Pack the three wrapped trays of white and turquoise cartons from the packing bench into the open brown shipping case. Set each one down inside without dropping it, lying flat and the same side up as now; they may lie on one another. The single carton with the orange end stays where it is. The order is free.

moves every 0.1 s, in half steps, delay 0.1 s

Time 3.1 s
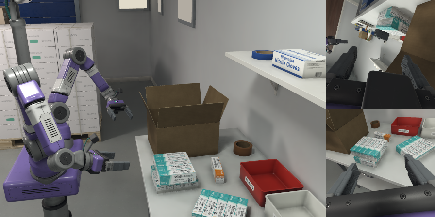C521 R461648494573535559564496423094e384568490 L445663632548537420581515556094e382580652

hold
R500496500 L500494500
R500482500e500482500 L500482500e500482500
R500466500e502464498 L500466500e502466502
R500454500e500454500 L500454500e500454500
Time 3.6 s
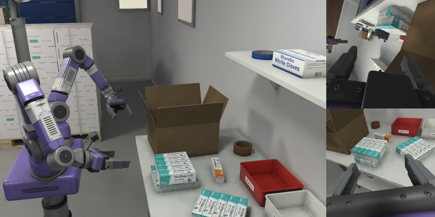C521 R461645495573535559564496423094e384566490 L445659632548537420582515556094e381579652

R500448500e495454505 L500448500e497452495
R500450500e495456505 L500452500e497454495
R500456500e498458502 L500456500e498458498
R500460500e500460500 L500460500e500460500
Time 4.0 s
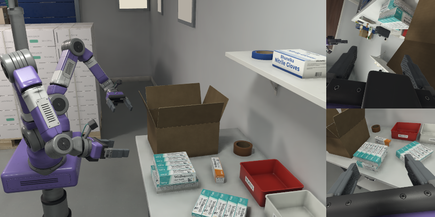C521 R461634494573535559564496423094e383556491 L445649632548537420582515556094e381569652

R500462500e500460498 L500462500e500460502
R500470500e507462493 L500470500e505464505
R500484500e510476491 L500484500e507478505
hold
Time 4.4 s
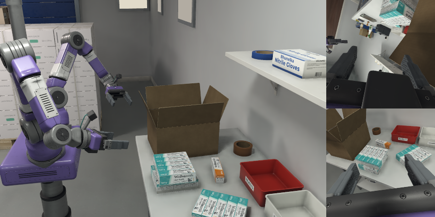C521 R461626494573535559564496423094e384548490 L445641632548537420582515556094e381560652

hold
hold
hold
R508506511498500502500
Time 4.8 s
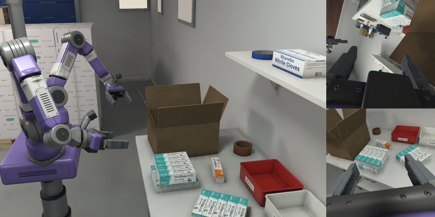C521 R461627494573535559564496423094e384547490 L445641632548537420581515556094e382559652

R522518526497502506500
R537530547494504509500
R549538561492504511500
R555544570490504513500 L502494498504500499500
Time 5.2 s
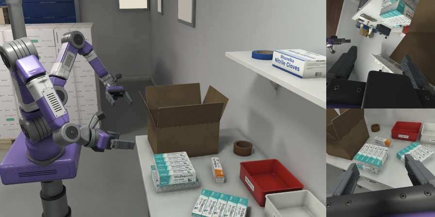C521 R468631502572540556563497422094e386547489 L445641632548537420582515556094e382559652

R559546573490506514500 L505488495511500496493
R559548575491506515500 L507480493519500495500
R559548575491506515500 L508474491523502494488
R559548573490506514500 L510470489526502492500
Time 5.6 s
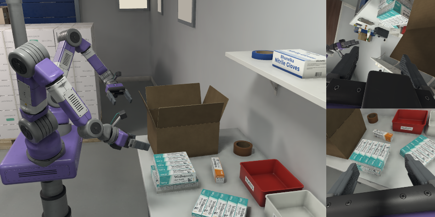C521 R480642518569551551560498420094e395550486 L446638631549544425582507557082e379556649

R559546575490506514500 L511470492528502492495
R558546576490506514500 L511472492528504492500
R558548576491506515500 L513472492527506494494
R556548576491504517500 L517476493527506496500
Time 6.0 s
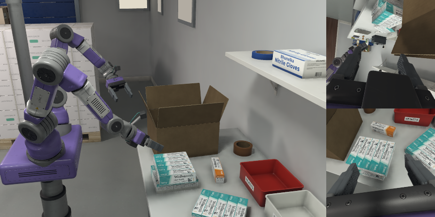C521 R493652534565562544557499418094e412556486 L449632629550556433583490554071e371550642

R559548575490504514500e578518592 L521480493527506496495
R561546573490506514500e571518613 L527486494527506496500
R561546575491508515500e560524613 L533492495527506498495
R557552570492506513500e556536604 L537496496526508500500
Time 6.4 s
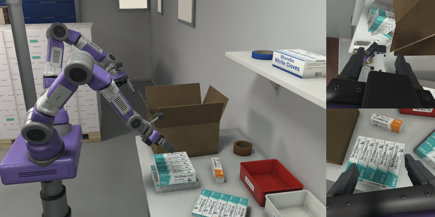C521 R506663551558572538554500416094e429561503 L454628628549567444585477547061e367548637

R553558561492506511500e552546592 L543500497526510500494
R543572548492506509500e548554579 L547504496526510500500
R529582533495504507500e544560568 L549506496526510502494
R515576517e532552554 L549506498526510502500
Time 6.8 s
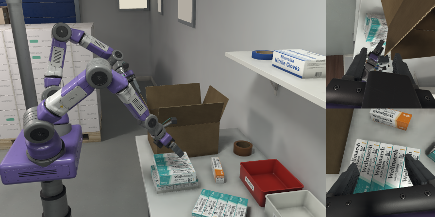C521 R516677563552579531551500414094e441571523 L464628627544577455589470535049e372548637

R507560505e522542540 L547506498524510502500
R502544500 L537506498518508503500
R500528498 L527504498512506502500
R500514498 L514502500508504501500
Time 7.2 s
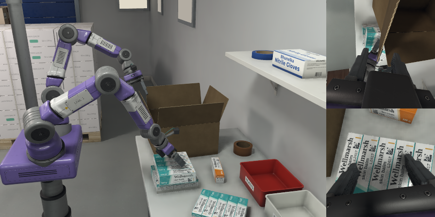C521 R517690565552580531551500414094e447580532 L473630626540585465591467524049e380550638

L504500501502500500497
R498506500 L500500500500500500497
hold
L500500500500500500497
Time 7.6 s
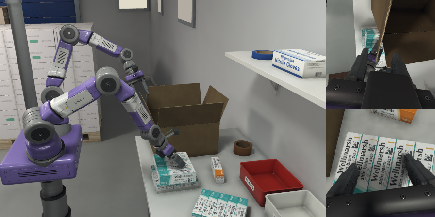C521 R517690565553579531551500414094e447581533 L474630626539586466592467522049e382551638

L500500500500500500497
hold
hold
R498510500 L505510497500500500496
R496514499 L510522491500500500487
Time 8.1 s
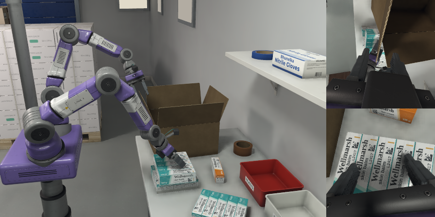C521 R517690565553579531551500414094e447581533 L474630626539586466592467522042e382551638

R488514498 L516534486
R472514495 L521542485500500500491
R453514490 L523546485
R437514488 L521544483500500500476
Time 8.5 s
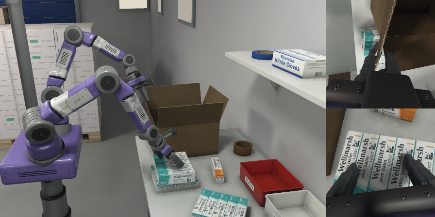C521 R514690564554578532551500414094e446580534 L478638623539586466592467522024e387552639

R430514484 L516536486
R434514485 L512526490
R447514489 L508524491
R467512493
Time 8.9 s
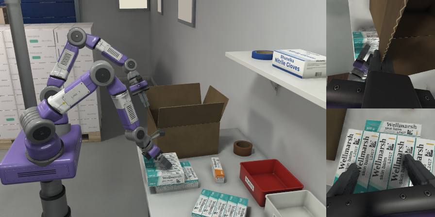C521 R500690562554578532551500414094e441576540 L479642621540585467591466522006e392555639

R485498495
R497480493e482478499
R515452482500504502500
R526438464500510502500 L505522497
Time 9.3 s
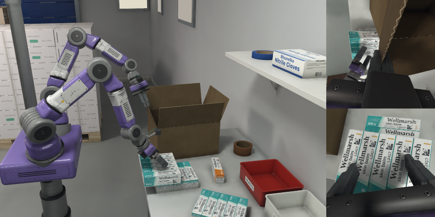C521 R497686561553579531551500414094e438572541 L480642621540585467591466522006e392555639

R542446440500518502500 L498520502500506502500
R553462422500522502500 L489518508498510502500
R557472414500524500500 L478516521498516502500
R554472416500524500500 L469512531500522502500
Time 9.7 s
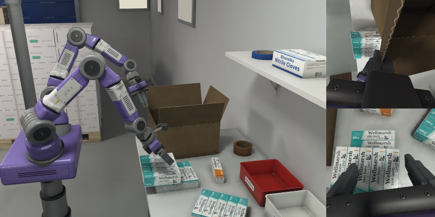C521 R506676546556580523538501407094e435565530 L478643622539585465592465519007e391555640

R552470417498526500500 L462510534499522504500
R553470413498526500500 L460508532501522506500
R553472411500524500500 L462508532501520506500
R553472411500524500500 L464508533503520505500
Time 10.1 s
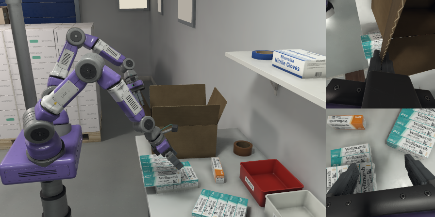C521 R518669527559580512520500402094e435565518 L471643628534584458593465504007e388555643

R550474417500524500500 L466510535503520505500
R545474424500522500500 L466510537503520505500
R534480443500518500500 L470510534503516507500
R524488463500512500500 L477512527503512507500
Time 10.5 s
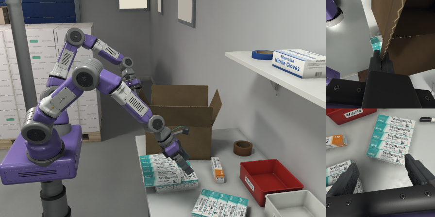C521 R528663509560580502502500400094e436567505 L464643635528584454593464491007e386556645

R513496484 L485512516
hold
L495512507503502507500
hold
hold
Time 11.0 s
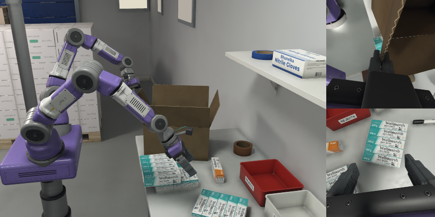C521 R530662506560580500499500400094e437568502 L463643637526584453592464487007e385556646

R502500502
hold
L495508505
L493502507
L493496507
L493492505
L493490503502500502500
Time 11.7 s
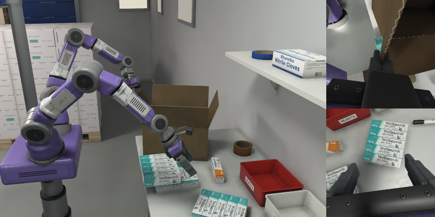C521 R530662506560580499499500400094e437568502 L462643638525585453593466487007e385556646

L496490501
L498494502500500500500
hold
hold
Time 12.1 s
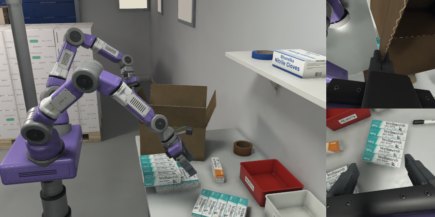C521 R530662506560580499499500400094e437568502 L461641638524585453593467487006e385556646

L500498500
hold
L500500500500500500511
L500502500
L500502500500500500524
L500502500
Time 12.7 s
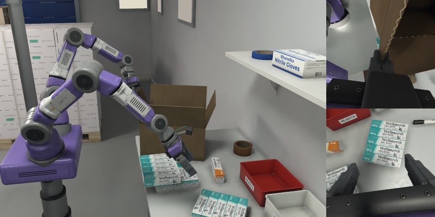C521 R530662506560580499499500400094e437568502 L461642638523585453593467487006e385556646

hold
hold
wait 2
L497492495500500500529
L490478488
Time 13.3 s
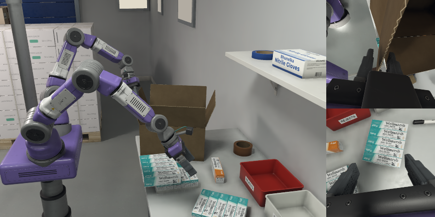C521 R530662506560580499499500400094e437568502 L461642638524585453593467487030e385556646

L482456475500502500538
L475434457500502498500
L484434435499506496540
L506452414497510491531
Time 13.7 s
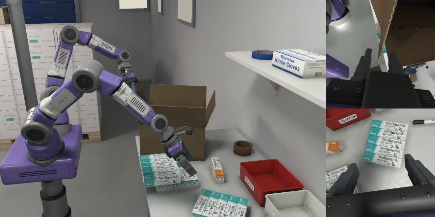C521 R530662506560580499499500400094e437568502 L457633633524585453593466486044e378551641

L530476402498516489521
L547496398498518486500
L551508399496516485505
L551512399497514483500
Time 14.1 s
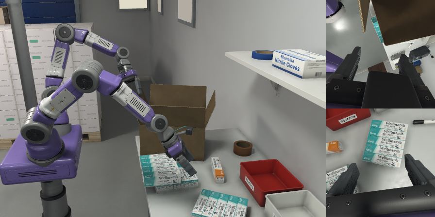C521 R530662506560580499499500400094e437568502 L463626612525582449588458477080e378550638

L549518401499510482505
L546526402501506482500
L544538406501498482503
L539550409503488480500
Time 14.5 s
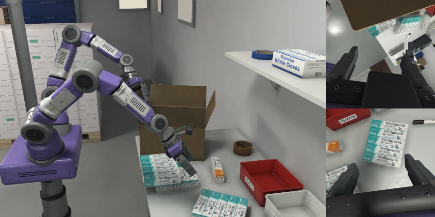C521 R530662506560580499499500400094e437568502 L473630590531578446580448470090e389552636

L531560420507480481500
L523568433509472483500
L513570445509468485500
L505570460510466487500
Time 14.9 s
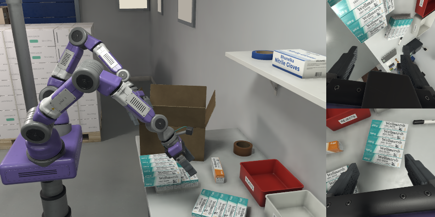C521 R530662506560580499499500400094e437568502 L480643572548576455576439478093e400553628

L501570472511462492500
L500570476513462492500
L500568478513462492500
L497568481513462494500e515532357
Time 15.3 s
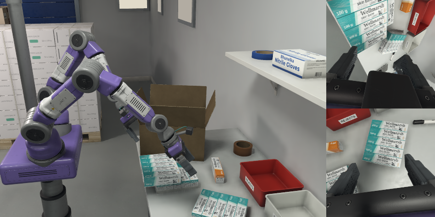C521 R530662506560580499499500400094e437568502 L480658564562574475575435493093e407554603

L497568481515462496500e504542353
L495566479514462498500e495552357
L495556483512468498500e488554378
L498540488509478497500
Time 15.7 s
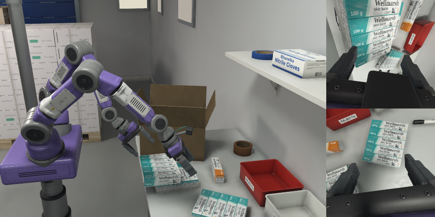C521 R530662506560580499499500400094e437568502 L480673559567574501574433507093e409563573

L499524494506486499500
L498510498
hold
hold
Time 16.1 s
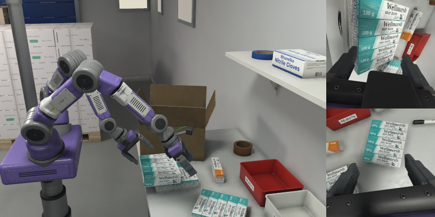C521 R530662506560580500499500400094e437568502 L479679557567573512572432512093e406569560

hold
L502518500
L502538500
L502560500500500498500
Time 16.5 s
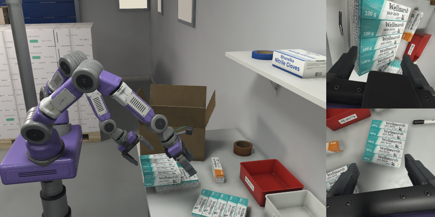C521 R530662506560580499499500400094e437568502 L479681557567573512572432512093e407570560

L502574502501500494500
L506572503502500490500
L514558502502500486500
L520536503501500480500
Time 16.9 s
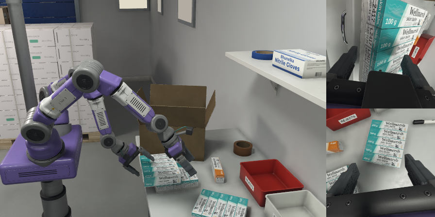C521 R530662506560580499499500400094e437568502 L480696558571569513568428512093e416582558

L526518504504500476500e510550477
L530510505504500476500e502548474
L528508505504500476500
L524508504504500478500
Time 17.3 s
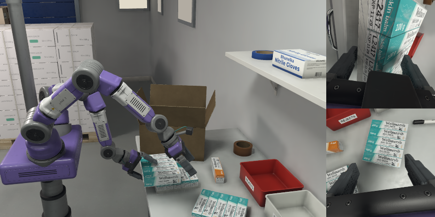C521 R530662506560580499499500400094e437568502 L486700559582555515554417510093e419594553

L516506503503500484500
L508502501
L504496501500500498460
L502484500500500500460
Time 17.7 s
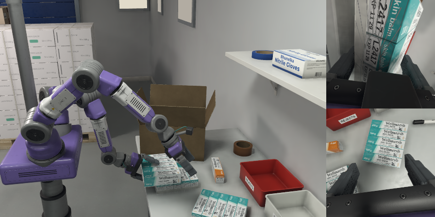C521 R530662506560580499499500400094e437568502 L489701559587547516546412509093e420601550

L502468500500500500460
L506454501500500498460
L508448503500500500490
L510456504499500506490
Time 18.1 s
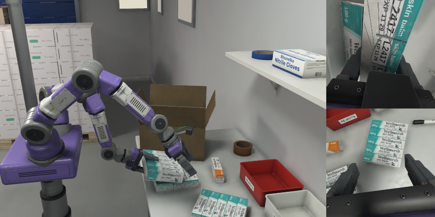C521 R530662506560580500499500400094e437568502 L491692559588544516543410508063e418595551

L513458504498500512490
L517434505497500518490
L517408505496502524460e468402547
L513396504496506524460
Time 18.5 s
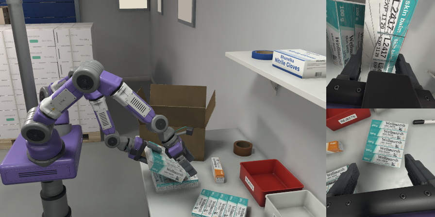C521 R530663506560580500499500400094e437568502 L494679560585551515550414509062e416583557

L512392502496510522460
L513384504497514516490
L513382504498518510490
L513384504501520506490
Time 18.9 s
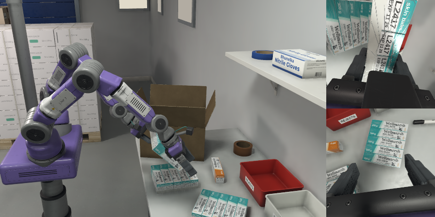C521 R530662506560580500499500400094e437568502 L496656561576565506565424506055e406563568

L513386504502520502500
L514386502500518500500e443486474
L515384505500518498500e457488489
L515384509503516496500e471486505
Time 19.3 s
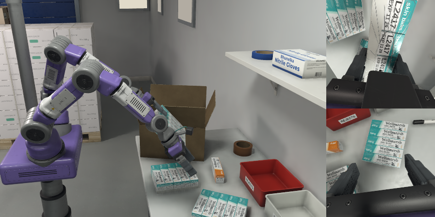C521 R530662506560580500499500400094e437568502 L499632562572569494569428496055e392556566

R499500504 L516386515501516496500e482482521
R495504515500496500500 L517394531501514496500e496478536
R493512531500490500500 L522404552501510496500
R488522559500484500500 L526426577500506498500
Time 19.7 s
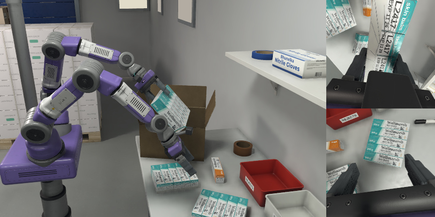C521 R530663508560580501501500400094e437568503 L502609567570570486568428486055e387553569

R484530583500478500500 L527446594
R480536594500474500500 L527466606500500498500
R478538596500472500500 L525478607500498500500
R478536598500472498500 L523488607500496502500
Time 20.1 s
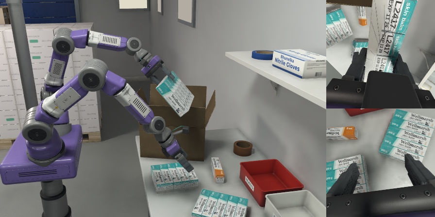C521 R526670526559580511518500402094e439569510 L508599588569571485569429485055e393550582

R478536598500474498500 L523494607500494500500e537508545
R478538600500474500500 L522498611500494500500
R478538596500472500500e517524535 L522496613502494500500
R479544592500474500500e521530534 L522496611502494502500
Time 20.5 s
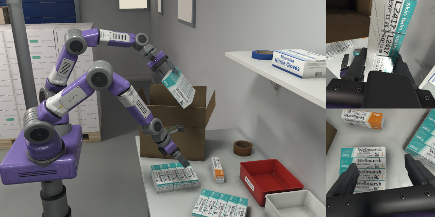C521 R521679548556580523538500408094e442573522 L513599612568573487572431487055e402552592

R480554582500476500500e521538542 L521498607500494502500
R486568563500482500500e525550547 L523500607500494500500
R489578543502488500500 L523506607502494500500
R492570521 L524532589502496502500
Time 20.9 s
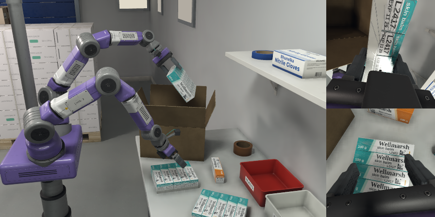C521 R518692564551580531552500415094e447581530 L518599636566575491574434490055e413558604

R497556504500498500500 L524556565
R498540500 L517556533500498500500
R498528498 L508538511
R498512500 L502518498
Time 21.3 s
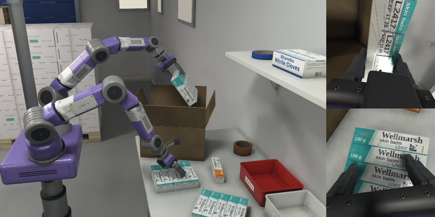C521 R518703566551580533554500416094e451591536 L523611649564577492576436491055e421566614

hold
hold
hold
hold
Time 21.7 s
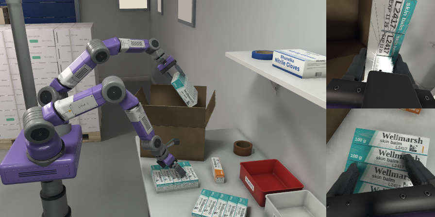C521 R518703566552579533554500416094e451591537 L523613649564577492576436491055e422567614

hold
hold
L502494498
hold
L502496500
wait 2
R484514499 L504514499
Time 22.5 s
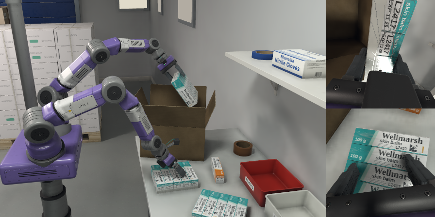C521 R518703566552579533554500416094e451591537 L523612649564577492576436491055e422567614

R469514501 L509534497500500500500
R448514506 L511562496500502502500
R434514507 L515584494500502502500e527530494
R426514508 L517598495502500502500e532536493
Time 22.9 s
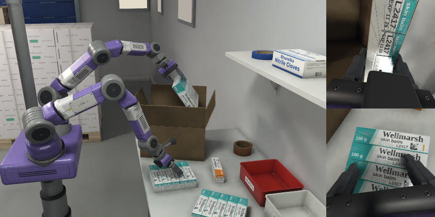C521 R513703566552579533554500416094e449589541 L525620648563577492577437490055e424569614

R424514506 L517602493501500504500
R424514506 L517602493
R428514508 L517600493500502502500
R440514506e479500539 L515600494501502504500
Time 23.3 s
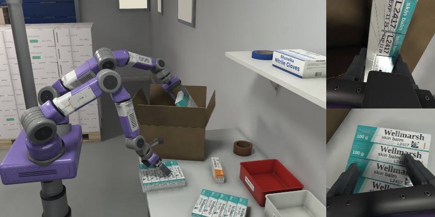C521 R498703568553578533554500416094e444586550 L529643646560579492579439490055e431579613

R457512503e480502537 L517600493501502504500
R476496500 L517600493
R491476494497500504500 L517594493500500502500
R522450479500506500500 L511572496
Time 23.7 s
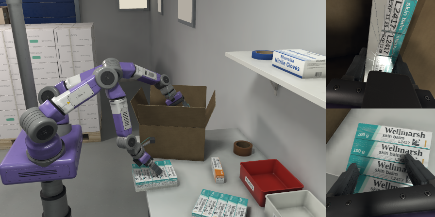C521 R489702569551579533554500416094e439584557 L533667645557581492581442488055e438592615

R545442459500514500500 L505550497
R567460438500520498500 L504532499500500498500
R581482426500522498500 L504528499500500502539
R588494421502524498500 L504514501
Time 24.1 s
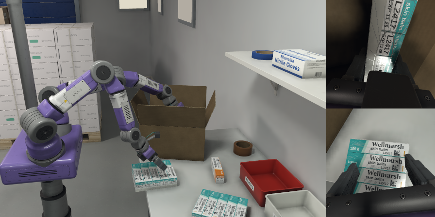C521 R498692561555579528546500411094e439577548 L534680644556582492581443488055e441602617

R588494421502526498500 L500502500500500498500
R584492423500526498500
R584492423500524498500 L498502500
R586494423500524498500 L496512499
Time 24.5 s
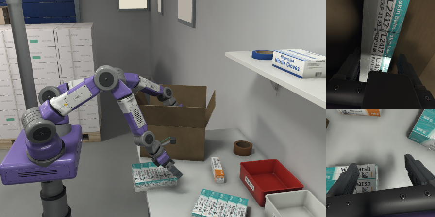C521 R518691544560578518528500404094e445580536 L535682644556582492582443488081e441603617

R588494421500524498500 L494520501
R586494423500524498500 L489512502e501498496
R586492423499524496500 L486500502
R585492425499524496500 L486494502
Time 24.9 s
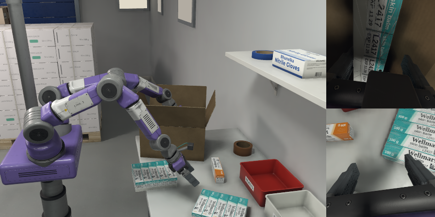C521 R537690527563578507510500401094e451587523 L533684645556582492582443489094e441603617

R583494425500524498500 L488498500
R581494424500524498500 L488512502
R578494430501524496500 L488526502
R559496447500518498500 L488542502
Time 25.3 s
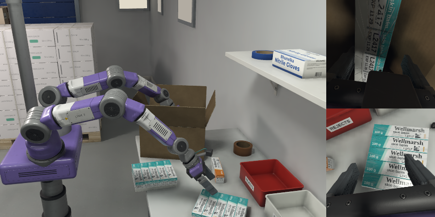C521 R555688510564576495492500400094e456600511 L530685645556582492581443488094e440600617

R538498466500510498500 L488550502
R521498485498504498500 L488552502
L492546501
L496542501
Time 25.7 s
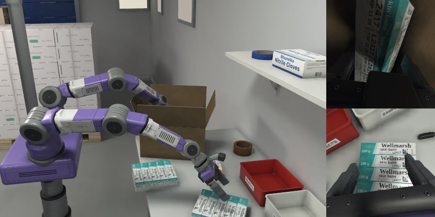C521 R564687501564576488482500402094e458613508 L527695645556582492582443488094e441604620

R500500500500500500500 L498536500
R500500500 L500528500
L500522500
L498516500
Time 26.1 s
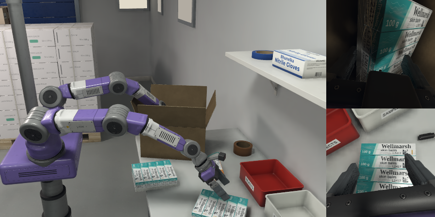C521 R564687501564576488482500402094e458613508 L527704646556582492582443488094e441610622

L492514501
L488510502
L486504502
hold
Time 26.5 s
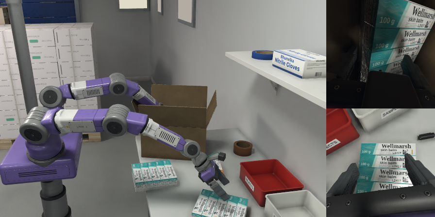C521 R564687501564576488482500402094e458613508 L525706646556582492581443488094e441611623

hold
L500500500
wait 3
L500500502
hold
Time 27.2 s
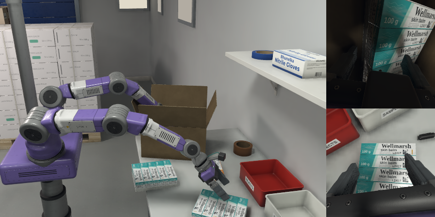C521 R564687501564576488482500402094e458613508 L524706646556582492582443488094e441610623

hold
hold
L498484500e499486492
L498462500e498470488
L499432494e493448479
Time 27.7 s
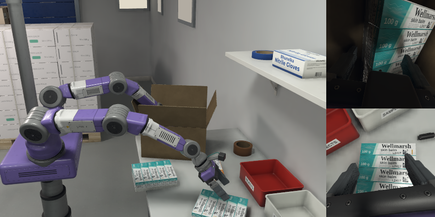C521 R564687501564576488482500402094e458613508 L524705646556582492582443488094e441609623

L496410487e486428475
L495396481500498500500e480418472
L493394481e475420468
L493394479500498498500e473426465
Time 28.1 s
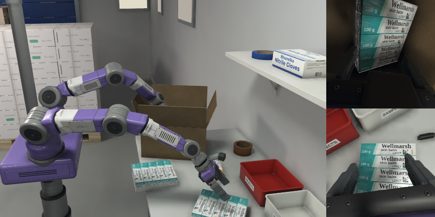C521 R564687501564576488482500402094e458613508 L523687644557582492581443489094e438594618

L495392481e469432467
L495392481e469440467
L493392481498498500500e467446466
L495392479
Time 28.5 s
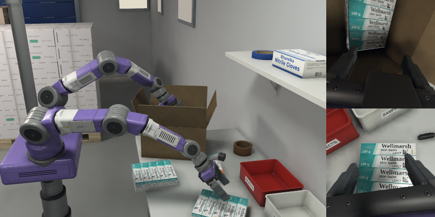C521 R564688501564576488482500402094e458613508 L522663639558581493581442490094e431579611

L493394479500498500500
L492394476500498498500
L490396472500496498500
L486400461501494496500
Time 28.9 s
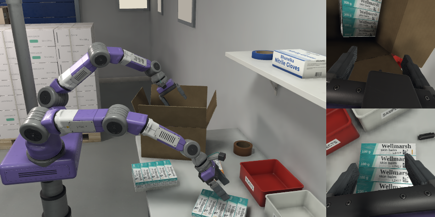C521 R564687501564576488482500402094e458613508 L520639634559581493580441491094e423568604

L480408448501494494500e453458452
L470424434499492494500e445460440
L464444421499488492500e438462435
L460470412500486490500e432468430
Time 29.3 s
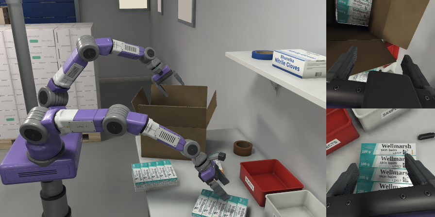C521 R564687501564576488482500402094e458613508 L515619624562578496578438496094e413559594

L457496406500486490500
L454516407501484492500
L456532410501482492500
L461550419501482492500
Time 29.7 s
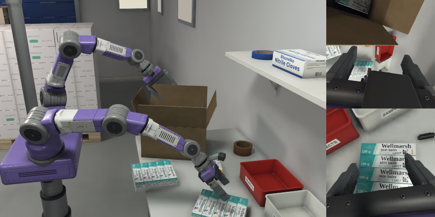C521 R564687501564576488482500402094e458613508 L506617604568573504573432504094e398553578

L465566427501480494500
L471582443501480496500
L475592453500482498500
L474598461500484500500
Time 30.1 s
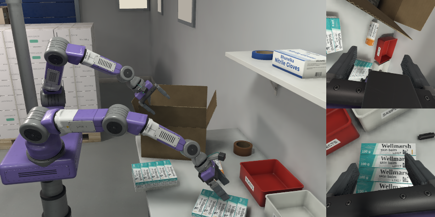C521 R564687501564576488482500402094e458613508 L498631588570570514568428514094e391559562

L469600465500488500500
L463598466500494502500
L459596465
L455594464500500502500
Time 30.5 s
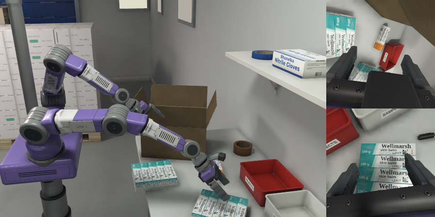C521 R564687501564576488482500402094e458613508 L491652580569570521567428520094e394564557

L452588462499502504500
L448588459499506504500
L446588459499508504500
L445584463497510504500
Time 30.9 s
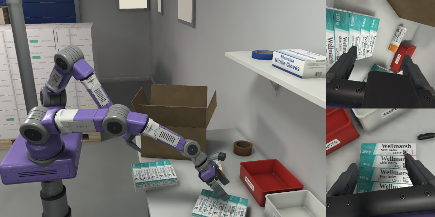C521 R564687501564576488482500402094e458613508 L481673571567571520568430519094e404566562

L449578465497510504500e526542478
L460560473499508504500e516536476
L473540481e512526486
L487520492e507512495
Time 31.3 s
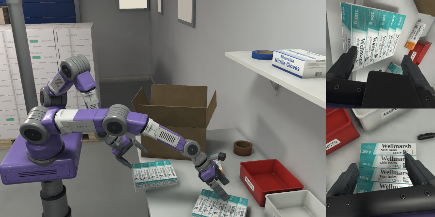C521 R564687501564576488482500402094e458613508 L470689564567573515571432515094e409574558

Le502504498
hold
hold
L500516498
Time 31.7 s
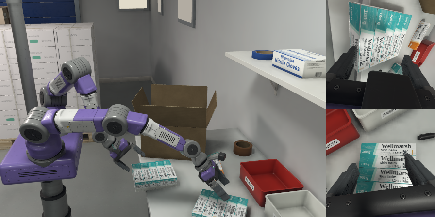C521 R564687501564576488482500402094e458613508 L468692563567573515572432515094e410576557

L500536498500502498500
L502558500501500496500
L504574503501500496500e532572477
L508572501501500492500
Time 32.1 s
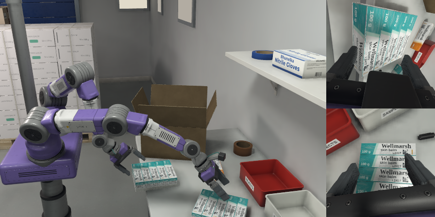C521 R564687501564576488482500402094e458613508 L469699563568572515571431515094e414583555

L514558502503500484500
L520536503503500480500
L525518506504500476500
L529510507504500474500
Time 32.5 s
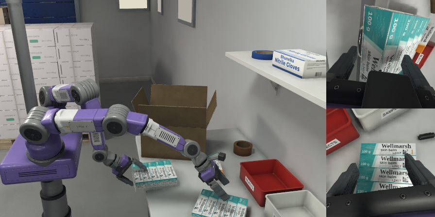C521 R564688501564576488482500402094e458613508 L471712563575565516563424513094e419599550

L527510507506500477500
L523506506505500481500
L516504503502502486500
L508502501501500492500
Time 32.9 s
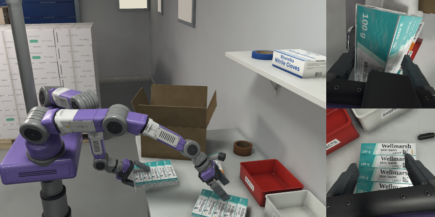C521 R564687501564576488482500402094e458613508 L477714565584550518549414510094e418610546

L502498500501500496460
L502484500500500500460
L502470500500500500460
L504456501e490458500
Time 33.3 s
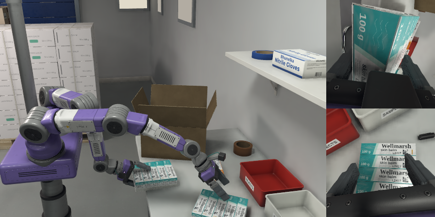C521 R564687501564576488482500402094e458613508 L478713565586547518546412510094e418611546

L506448501500500500460e488450502
L510448502500500502460
L513458504499500506490
L517454505498500510490
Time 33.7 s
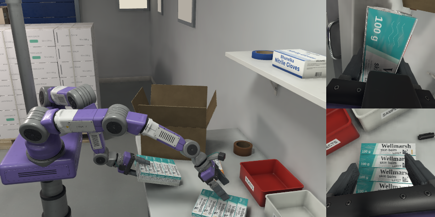C521 R564687501564576488482500402094e458613508 L480701565588544518543410509060e416602546

L517446505497500516490
L520420503497500520490
L518402503494500523490e470382558
L524392502495504519490e458390556
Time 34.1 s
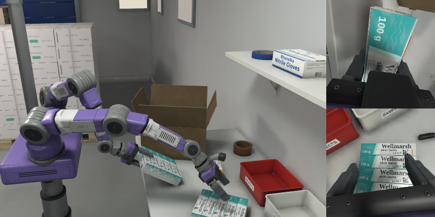C521 R564688501564576488482500402094e458613508 L484689566583553518552415510056e415586554

L526388504497506516490e453410551
L532388503498508512490e451428541
L534392504497510508500e451446526
L534394506499510504500
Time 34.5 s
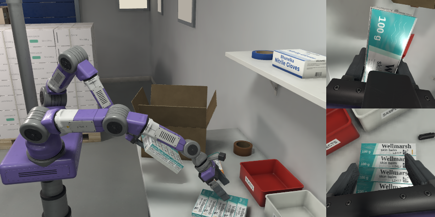C521 R564687501564576488482500402094e458613508 L490666567574566512565425510056e405564565

L534394504501512504500
L533390499499512504500
L530388503500512502500
L528388505500514500500
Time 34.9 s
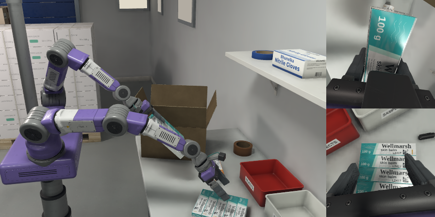C521 R564688501564576488482500402094e458613508 L497643568570572504571430505055e393559562

L525390506500514500500
L521390506500516500500
L519388505500518498500
L519392519501516496500
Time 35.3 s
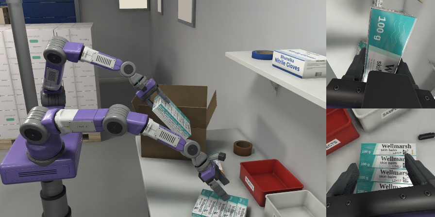C521 R564688501564576488482500402094e458613508 L502619569567574496574433496055e390556565

L520400538501514496500
L521416560500512498500
L521432581498510498500
L521454597
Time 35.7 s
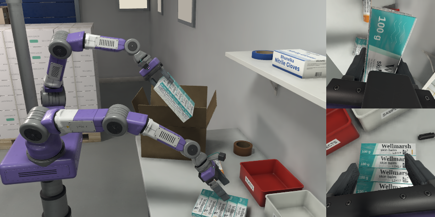C521 R564687501564576488482500402094e458613508 L506599576565575489574434487055e393552576

L519470605
L517486606e526502551
L517494608501498496500
L515498608501496496500
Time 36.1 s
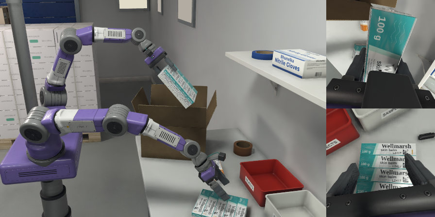C521 R564687501564576488482500402094e458613508 L510592599565575487573433486055e399551589

R500502500 L514498610501496496500
R500512500 L514500610501496496500
R498526500 L514500610
R500544500 L515504606498496498500
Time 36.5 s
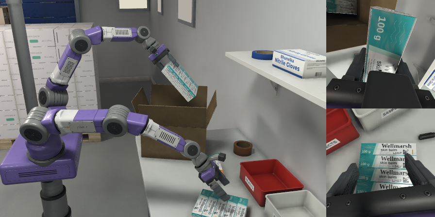C521 R564689501564576488482500402094e458614508 L514593623566574489573433487055e406553601

R500556500 L517512604
R500552500 L518536586500496498500
R500540500 L520558562
R500530500 L515556531500498500500e529526511
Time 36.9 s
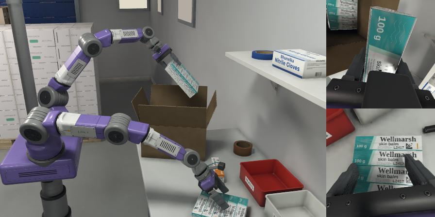C521 R564699501564576488482500402094e459623509 L518598645566574490574433489055e414560614

R498522500 L509540510e522516500
L502518498e507502497
R496514497 L500504498502500498500e500496502
hold
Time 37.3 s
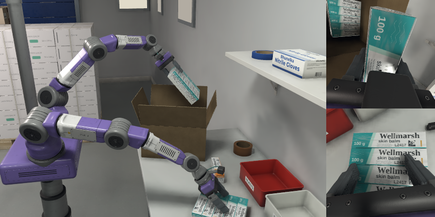C521 R565702501565575488482500402094e458627509 L520607650565575491574434490055e418564615

hold
hold
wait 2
L503496496
hold
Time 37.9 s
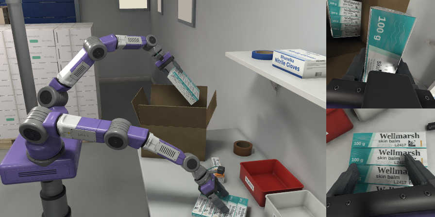C521 R565702501565575488482500402094e458628509 L520608650565575491575434489055e418564615

L503496496498500498500
hold
hold
R484516512499496504500 L506514499
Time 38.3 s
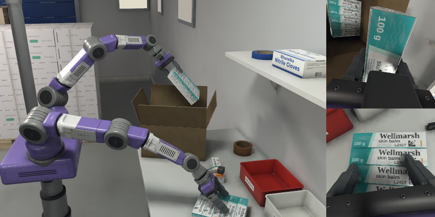C521 R565702501565575488482500402094e458628509 L520607649565575491575434490055e418564615

R468518525501492504500 L511536498
R446518544501488508500 L514566498500500502500
R430518555500486510500 L516588501501500504500
R425518561500484510500 L520602499501502504500
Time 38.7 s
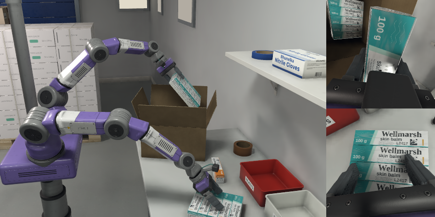C521 R558702508565576493489500401094e459618511 L523619649564576491576435490055e421566615

R424518558500484512500 L523606498499502504500
R424518556500484512500 L521606497499500504500e540550503
R424518558500482510500 L521604497501500504500
R422518558500484510500 L521604497502500502500
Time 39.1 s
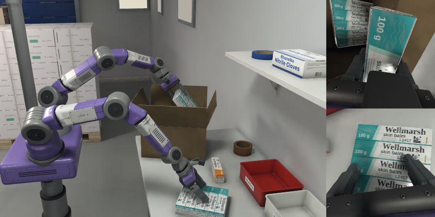C521 R543703520562579501501500400094e457603520 L527643649560579491578439489055e429576616

R424518558498484512500 L520598499500500502500
R424516558498484512500 L514578500500500502500
R424516556498482512500 L510556500
R422516556498482510500 L507538497
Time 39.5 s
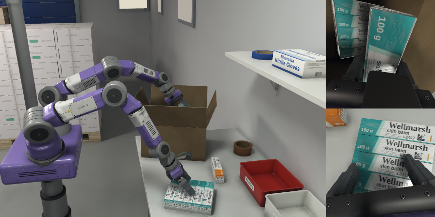C521 R529703533557582508513500401094e453594531 L531663648558581491580441488055e436588618

R422516558498482510500 L504530499500500500539
R424516558498484510500 L502516498
R425516559496484510500
R425516559496484510500
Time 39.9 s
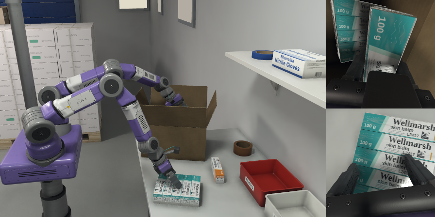C521 R514703545552584514525500403094e449588541 L532668648558581491580441488059e437592619

R426516557496482512500
R426516557496482512500 L504508501
R424516556496482510500 L504510501
R424514558496482510500 L494502501
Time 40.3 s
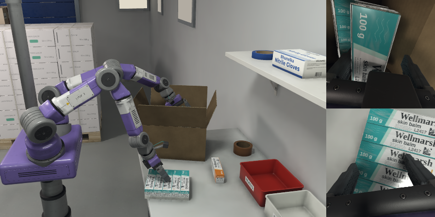C521 R499703557546587518537500407094e443584550 L532669648558581491580441488094e437593619

R428514555496484510500 L481488503
R440514545497486508500 L475482504
R454512533497490506500 L475486504
R473498518497494506500 L479504503
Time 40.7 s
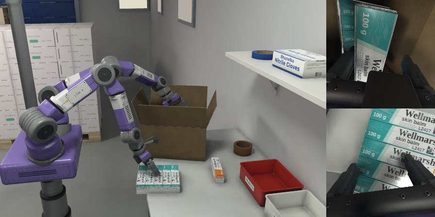C521 R487703567540589521547500412094e436581558 L527667649558581491580441488094e435588619

R489480502 L486526502
R509452481500502500500 L484544501e505510505
R519436461500508498500 L482552501
R531446434500512498500 L483556503
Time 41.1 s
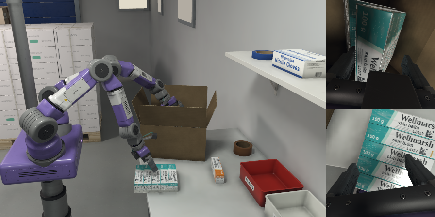C521 R486696566539590521547500412094e434576556 L524674649558581491580441488094e435587620

R540468415502514500500 L489554502
R545478408502516498500 L494548501
R546480406500516498500 L498542500
R544478408500516498500 L498534498
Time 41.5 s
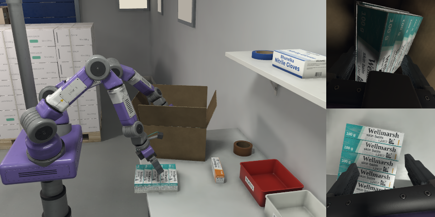C521 R494689548542589517537500407094e436569539 L521685650558581491580442488094e436591624

R545478408500516498500 L500528498
R546478406500516498500 L500524498
R546480406500516498500 L500522500
R544480408501516496500 L498518500
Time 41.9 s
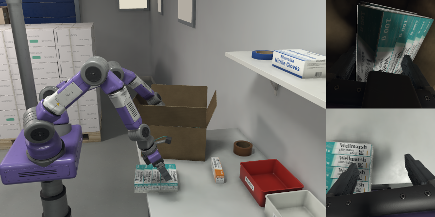C521 R504684527545588512525500403094e439568520 L521692650558581491580441488094e437596626

R544478408501516496500 L496514501
R544478408500514498500 L489508502
R544478404500516498500 L486502502
R544478408501516496500 L488500500
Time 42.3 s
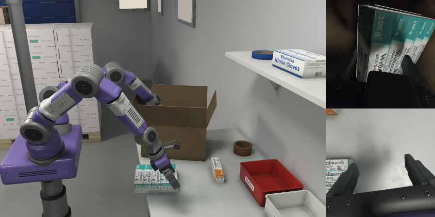C521 R514679507548588506514499401094e437571497 L520694650558581491580441488094e437597627

R540482419502514498500
R528488440500510498500
R519492459500506498500
R509494481
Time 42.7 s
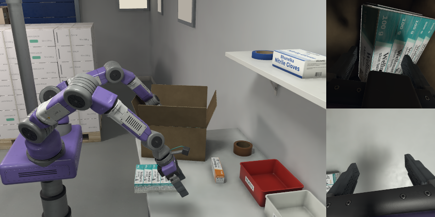C521 R521676491550587502505500400094e435577483 L519694650558581491580441488094e436596628

R503498494500502500500
hold
hold
hold
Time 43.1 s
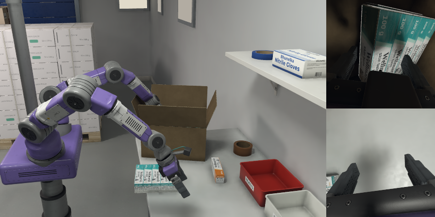C521 R522675490550587502503500400094e435577482 L519694650558581491580441488094e436596628

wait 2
L498500502
hold
L500500502
hold
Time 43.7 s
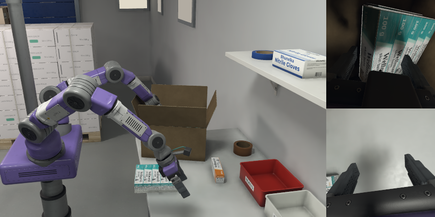C521 R522675490550587502503500400094e435577482 L518694650558581491580441488094e436596628

hold
L500482500
L500460498
L497430491e488452474
L495408483
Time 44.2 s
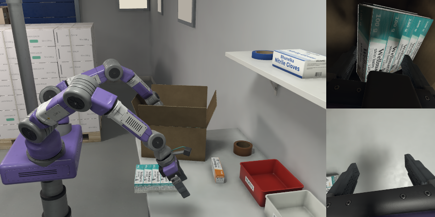C521 R522675490550587502503500400094e435577482 L518688650558581491580441488094e435593627

L495394479500498500500
L495390479
L496390477
L496392477500500498500
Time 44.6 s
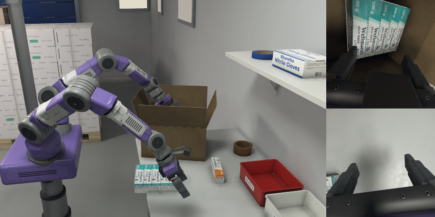C521 R522675490550587502503500400094e435577482 L517665646558581492580441489094e430578620

L496390477500498498500e466448460
L496390477e468456458
L495392471e464458462
L490398464500498498500e459458463
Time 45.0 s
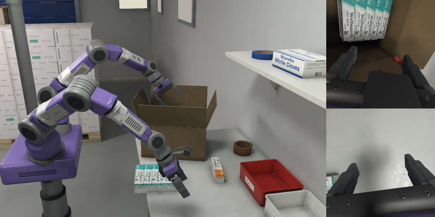C521 R522675490550587502503500400094e435577482 L516641640559580492580440490094e422566611

L486402451e454458458
L479412440498496498500e451460455
L472428424499494496500e444460448
L466448411499494494500e438464443
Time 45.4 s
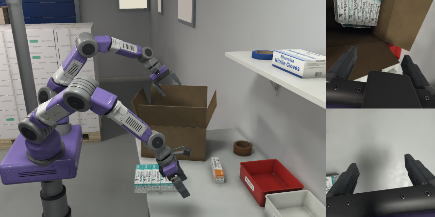C521 R522675490550587502503500400094e435577482 L512620629561579494578438492094e412557603

L463470403501494494500
L460490400501494494500
L460508400499492494500
L460522400499490496500
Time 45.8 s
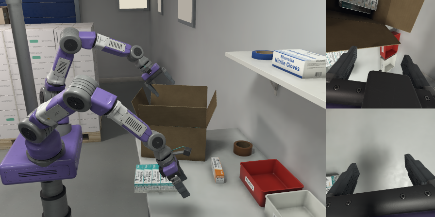C521 R522675490550587502503500400094e435578482 L503615607565576496575434496094e398550590

L461536404501488496500
L462550413501486494500
L466568423501486494500
L470582436501484494500
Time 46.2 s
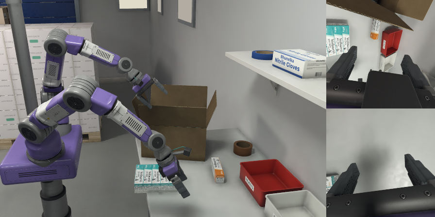C521 R522675490550587502503500400094e435577482 L495624587569573503573431503094e387550575

L474592451501484496500
L474598459501486496500
L474602463500490498500
L469602465
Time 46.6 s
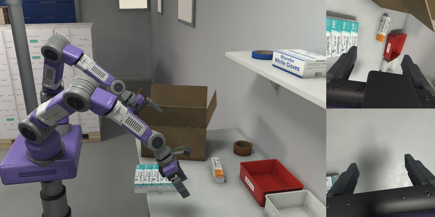C521 R522675490550587502503500400094e435577482 L489644576570570511569429510094e388555566

L467600464
L465598464498506502500
L461600463499510504500
L461600463499512504500
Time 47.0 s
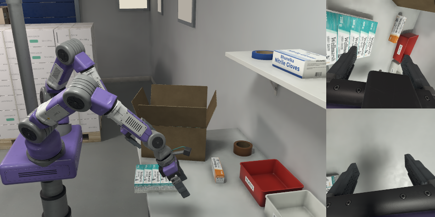C521 R522675490550587502503500400094e435577482 L481667569570571510570429510094e402559571

L461598465499512504500
L463590468497512504500
L469570477497510504500e535546482
L480546485499508504500
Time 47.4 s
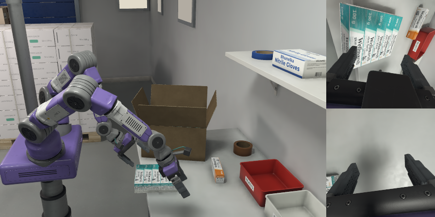C521 R522675490550587502503500400094e435577482 L473687562569573504572431504094e414571568

L489522492
L496508497500502500500
hold
hold
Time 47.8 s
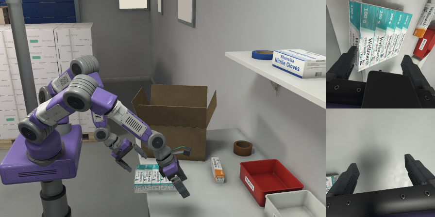C521 R522675490550587502503500400094e435577482 L471692560568573502573432502094e417575566

L502516502
L502536500500500498500
L500558500
L500572498501502496500
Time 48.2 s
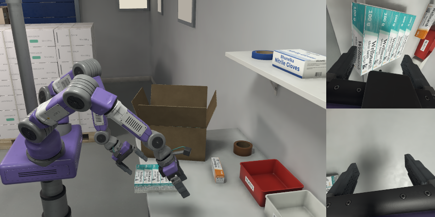C521 R522675490550587502503500400094e435577482 L471697560569573502573431502094e419579565

L506570501500500490500
L512558500501500484500
L518536501501502480500
L524516500500502478500e504554478
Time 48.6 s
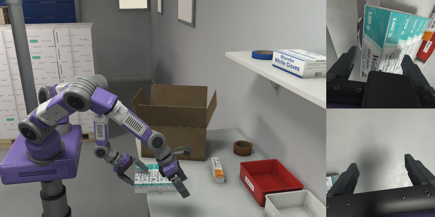C521 R522675490550587502503500400094e435577482 L473711560575566502566425501094e426595561

L526508500500500476500
L524508500500500476500
L520506501499500480500
L516504503501500484500
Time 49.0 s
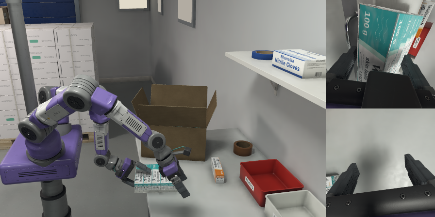C521 R522675490550587502503500400094e435577482 L479713560585552502552415501094e426607556

L508502501
L502498500500500498460
L502484498500500500460
L502468500500500500460
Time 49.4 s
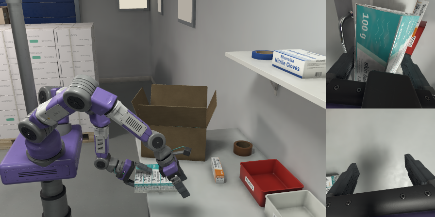C521 R522675490550587502503500400094e435577482 L480713561588547502547412501094e427611555

L504456501
L506448499
L510448500500500500460e489452506
L516448501500500500460e487450508
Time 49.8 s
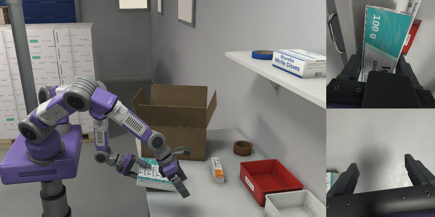C521 R522675490550587502503500400094e435577482 L481703560588547502547412501063e426602557

L518450501501500506490
L520442501500500510490
L520422503499500516490
L515404505500502522490
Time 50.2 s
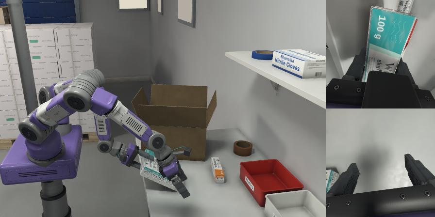C521 R522676490550587502503500400094e435578482 L485691561586551502551414501055e423590560

L519390505499506518490e452390559
L523390510500510514500e448408556
L527390510501514506500
L528390513499516504500
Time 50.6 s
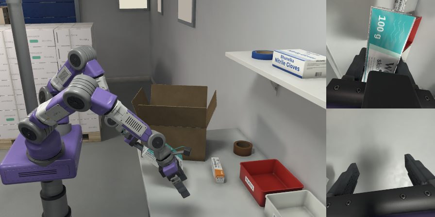C521 R522675490550587502503500400094e435577482 L489668562576565497564424497055e413566573

L528392515499514504500
L528392515502514502500
L526392512502514502500
L526392512500512502500
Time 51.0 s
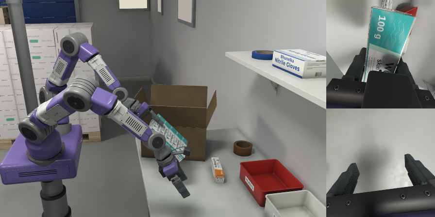C521 R522675490550587502503500400094e435577482 L495646566571569488568428489055e403554585

L524392512500510500500
L522392514502508500500
R498500500 L520390515502506502500
L520392515500504502500e486492514
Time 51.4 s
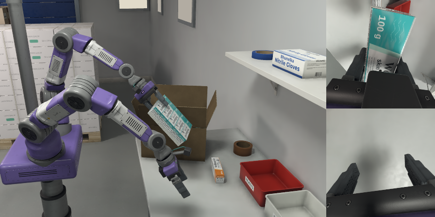C521 R522675490550587502503500400094e435577482 L500623569567573484571432483055e394549587

L522394526500502500500e494494521
L524400540500502498500e502496523
L525412559500500498500
L526428575500498498500
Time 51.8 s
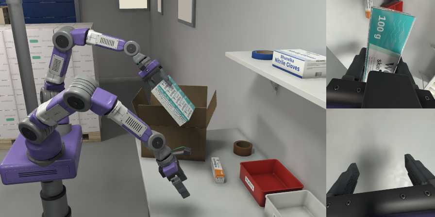C521 R522676490550587502503500400094e435577482 L505601576564575483573434481055e392548590

L526448591498496498500
L526464600499494496500
L523480605501494496500
L521490607501494496500
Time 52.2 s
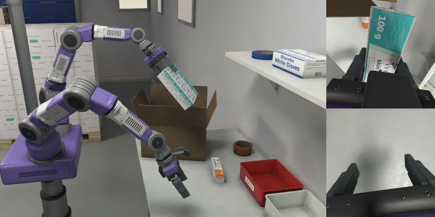C521 R522676490550587502503500400094e435577482 L510591596564576485574434483055e397549598

L521498609499492496500
L521500607499492494500
L521500609499494494500
L521500607499494496500
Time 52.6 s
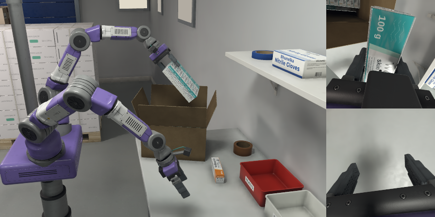C521 R522676490550587502503500400094e435577482 L515592620566574488573433487055e403551608

L521506609501492496500
L522516601501492496500
L521538582500494498500
L521558560
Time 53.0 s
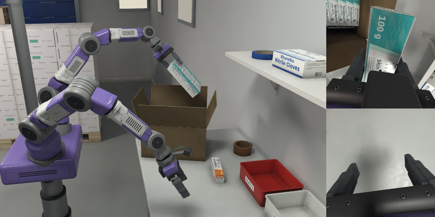C521 R522676490550587502503500400094e435577482 L520595643567574491573433491055e411558618

L515556533502498500500
L508540511
L502518498500500500500
L498500498
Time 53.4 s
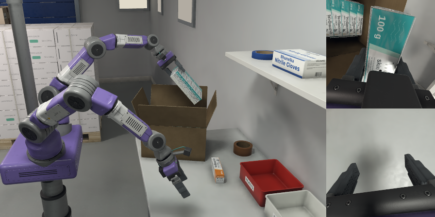C521 R522676490550587502503500400094e435577482 L523607649565575492575434491055e416563622

hold
hold
L502512500
L506534499
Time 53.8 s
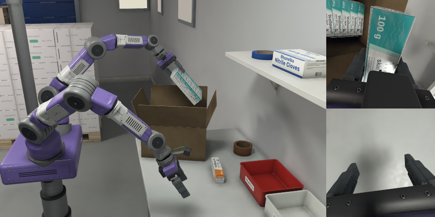C521 R522676490550587502503500400094e435577482 L523607649565575492575434491055e417564622

L511564498500502502500
L514588498499502506500e533532497
Re503496507 L518600499501502506500e539542498
L518602499501502504500e540542505
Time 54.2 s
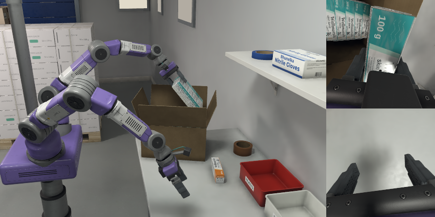C521 R522676490550587502503500400094e435577482 L526624649562578491577437490055e421568622

L516600499501502504500e537544508
L514596500501500504500e535548508
L511576498502500502500e527540508
L507554497e519526507
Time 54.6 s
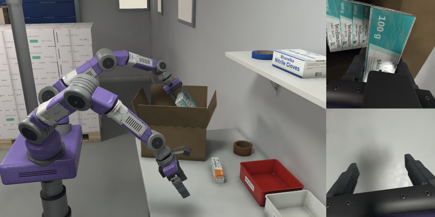C521 R522676490550587502503500400094e435577483 L530647649558581492580441489055e429579622

L504536499e513516508
L500530500500500500539
L500514500
hold
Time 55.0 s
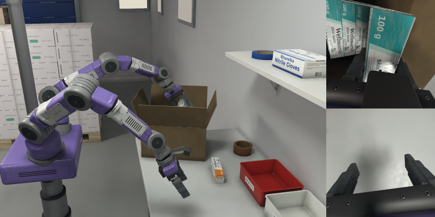C521 R522675490550587502503500400094e435577483 L531654649558581492580441488055e432584623

hold
hold
hold
hold
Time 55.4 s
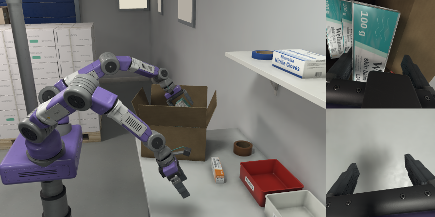C521 R522676490550587502503500400094e435577483 L531655649558581492580441488094e432584624

hold
L500502500
L502506498
L502510498
L494502501
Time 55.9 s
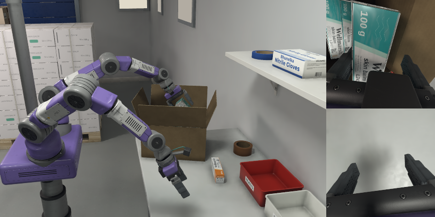C521 R522675490550587502503500400094e435577483 L531656648558581492580441488094e432584624

L481488503
L477482504
L475488504
L479508503
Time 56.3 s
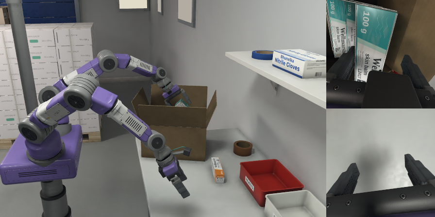C521 R522675490550587502503500400094e435577483 L527654649558581492580441488094e430581624

L486526502
L486544502
L481554503
L483554503
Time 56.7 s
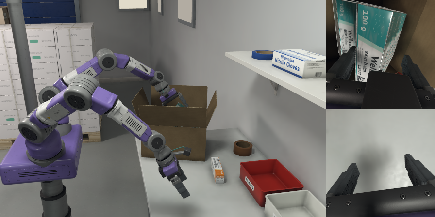C521 R522676490550587502503500400094e435577483 L523661650558581492580441488094e429579626

L488552502
L494548499
L496542499
L500534500
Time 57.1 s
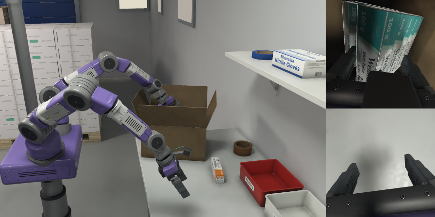C521 R522675490550587502503500400094e435577483 L521673650558581492580442488094e429583630

L500528500
L500524500
L500522500
L498518500
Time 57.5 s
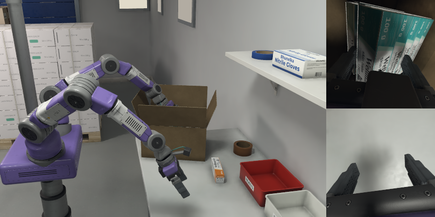C521 R522675490550587502503500400094e435577483 L521679650558581492580442488094e431587632

L496512499
L490506500
L486502500
L488502502
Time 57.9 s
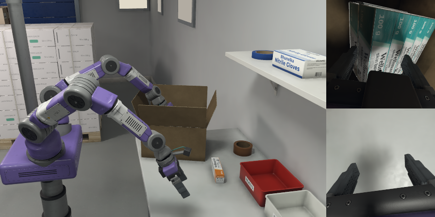C521 R522676490550587502503500400094e435577483 L519681650558581492580441488094e431588634

hold
hold
hold
hold
L500486500
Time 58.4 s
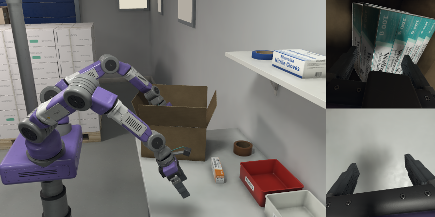C521 R522676490550587502503500400094e435577483 L518681650558581492580441488094e430587634

L500466500
L500440498
L500418498
L501406496498500498500
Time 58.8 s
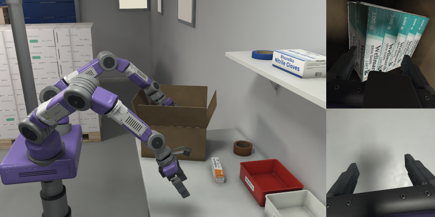C521 R522676490550587502503500400094e435577483 L518672650558581492580441488094e428582632

L501402496
L499400496
L501398496500500498500
L501398496
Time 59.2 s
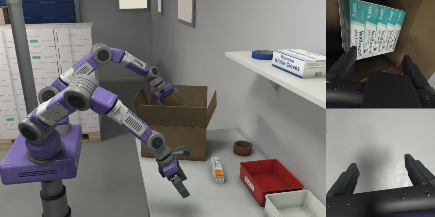C521 R522676490550587502503500400094e435577483 L518650649559580491579440489094e423572627

L501400496e480470474
L501404496500500498500e482476477
L501412496e484480485
L500434498
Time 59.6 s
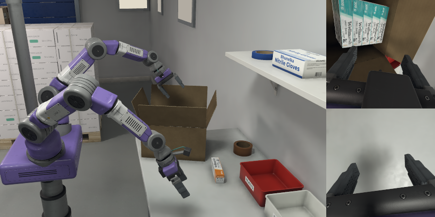C521 R522676490550587502503500400094e435577483 L518628648560579491578439489094e418565622

L500458498
L500480498
hold
hold
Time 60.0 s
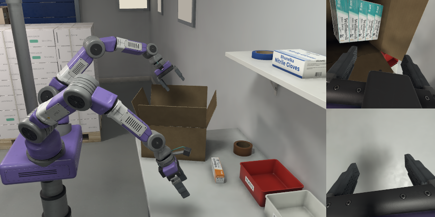C521 R522676490550587502503500400094e435577483 L518620648560579491578439489094e416563621

hold
hold
hold
hold
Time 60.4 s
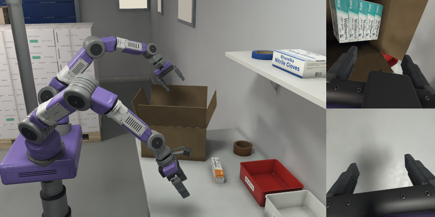C521 R522676490550587502503500400094e435577483 L518620648560579491578439489094e416563621

hold
hold
hold
hold
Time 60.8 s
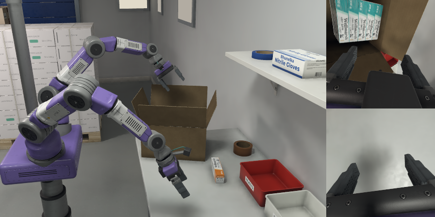C521 R522676490550587502503500400094e435577483 L518620648560579491578439489094e416563621

done
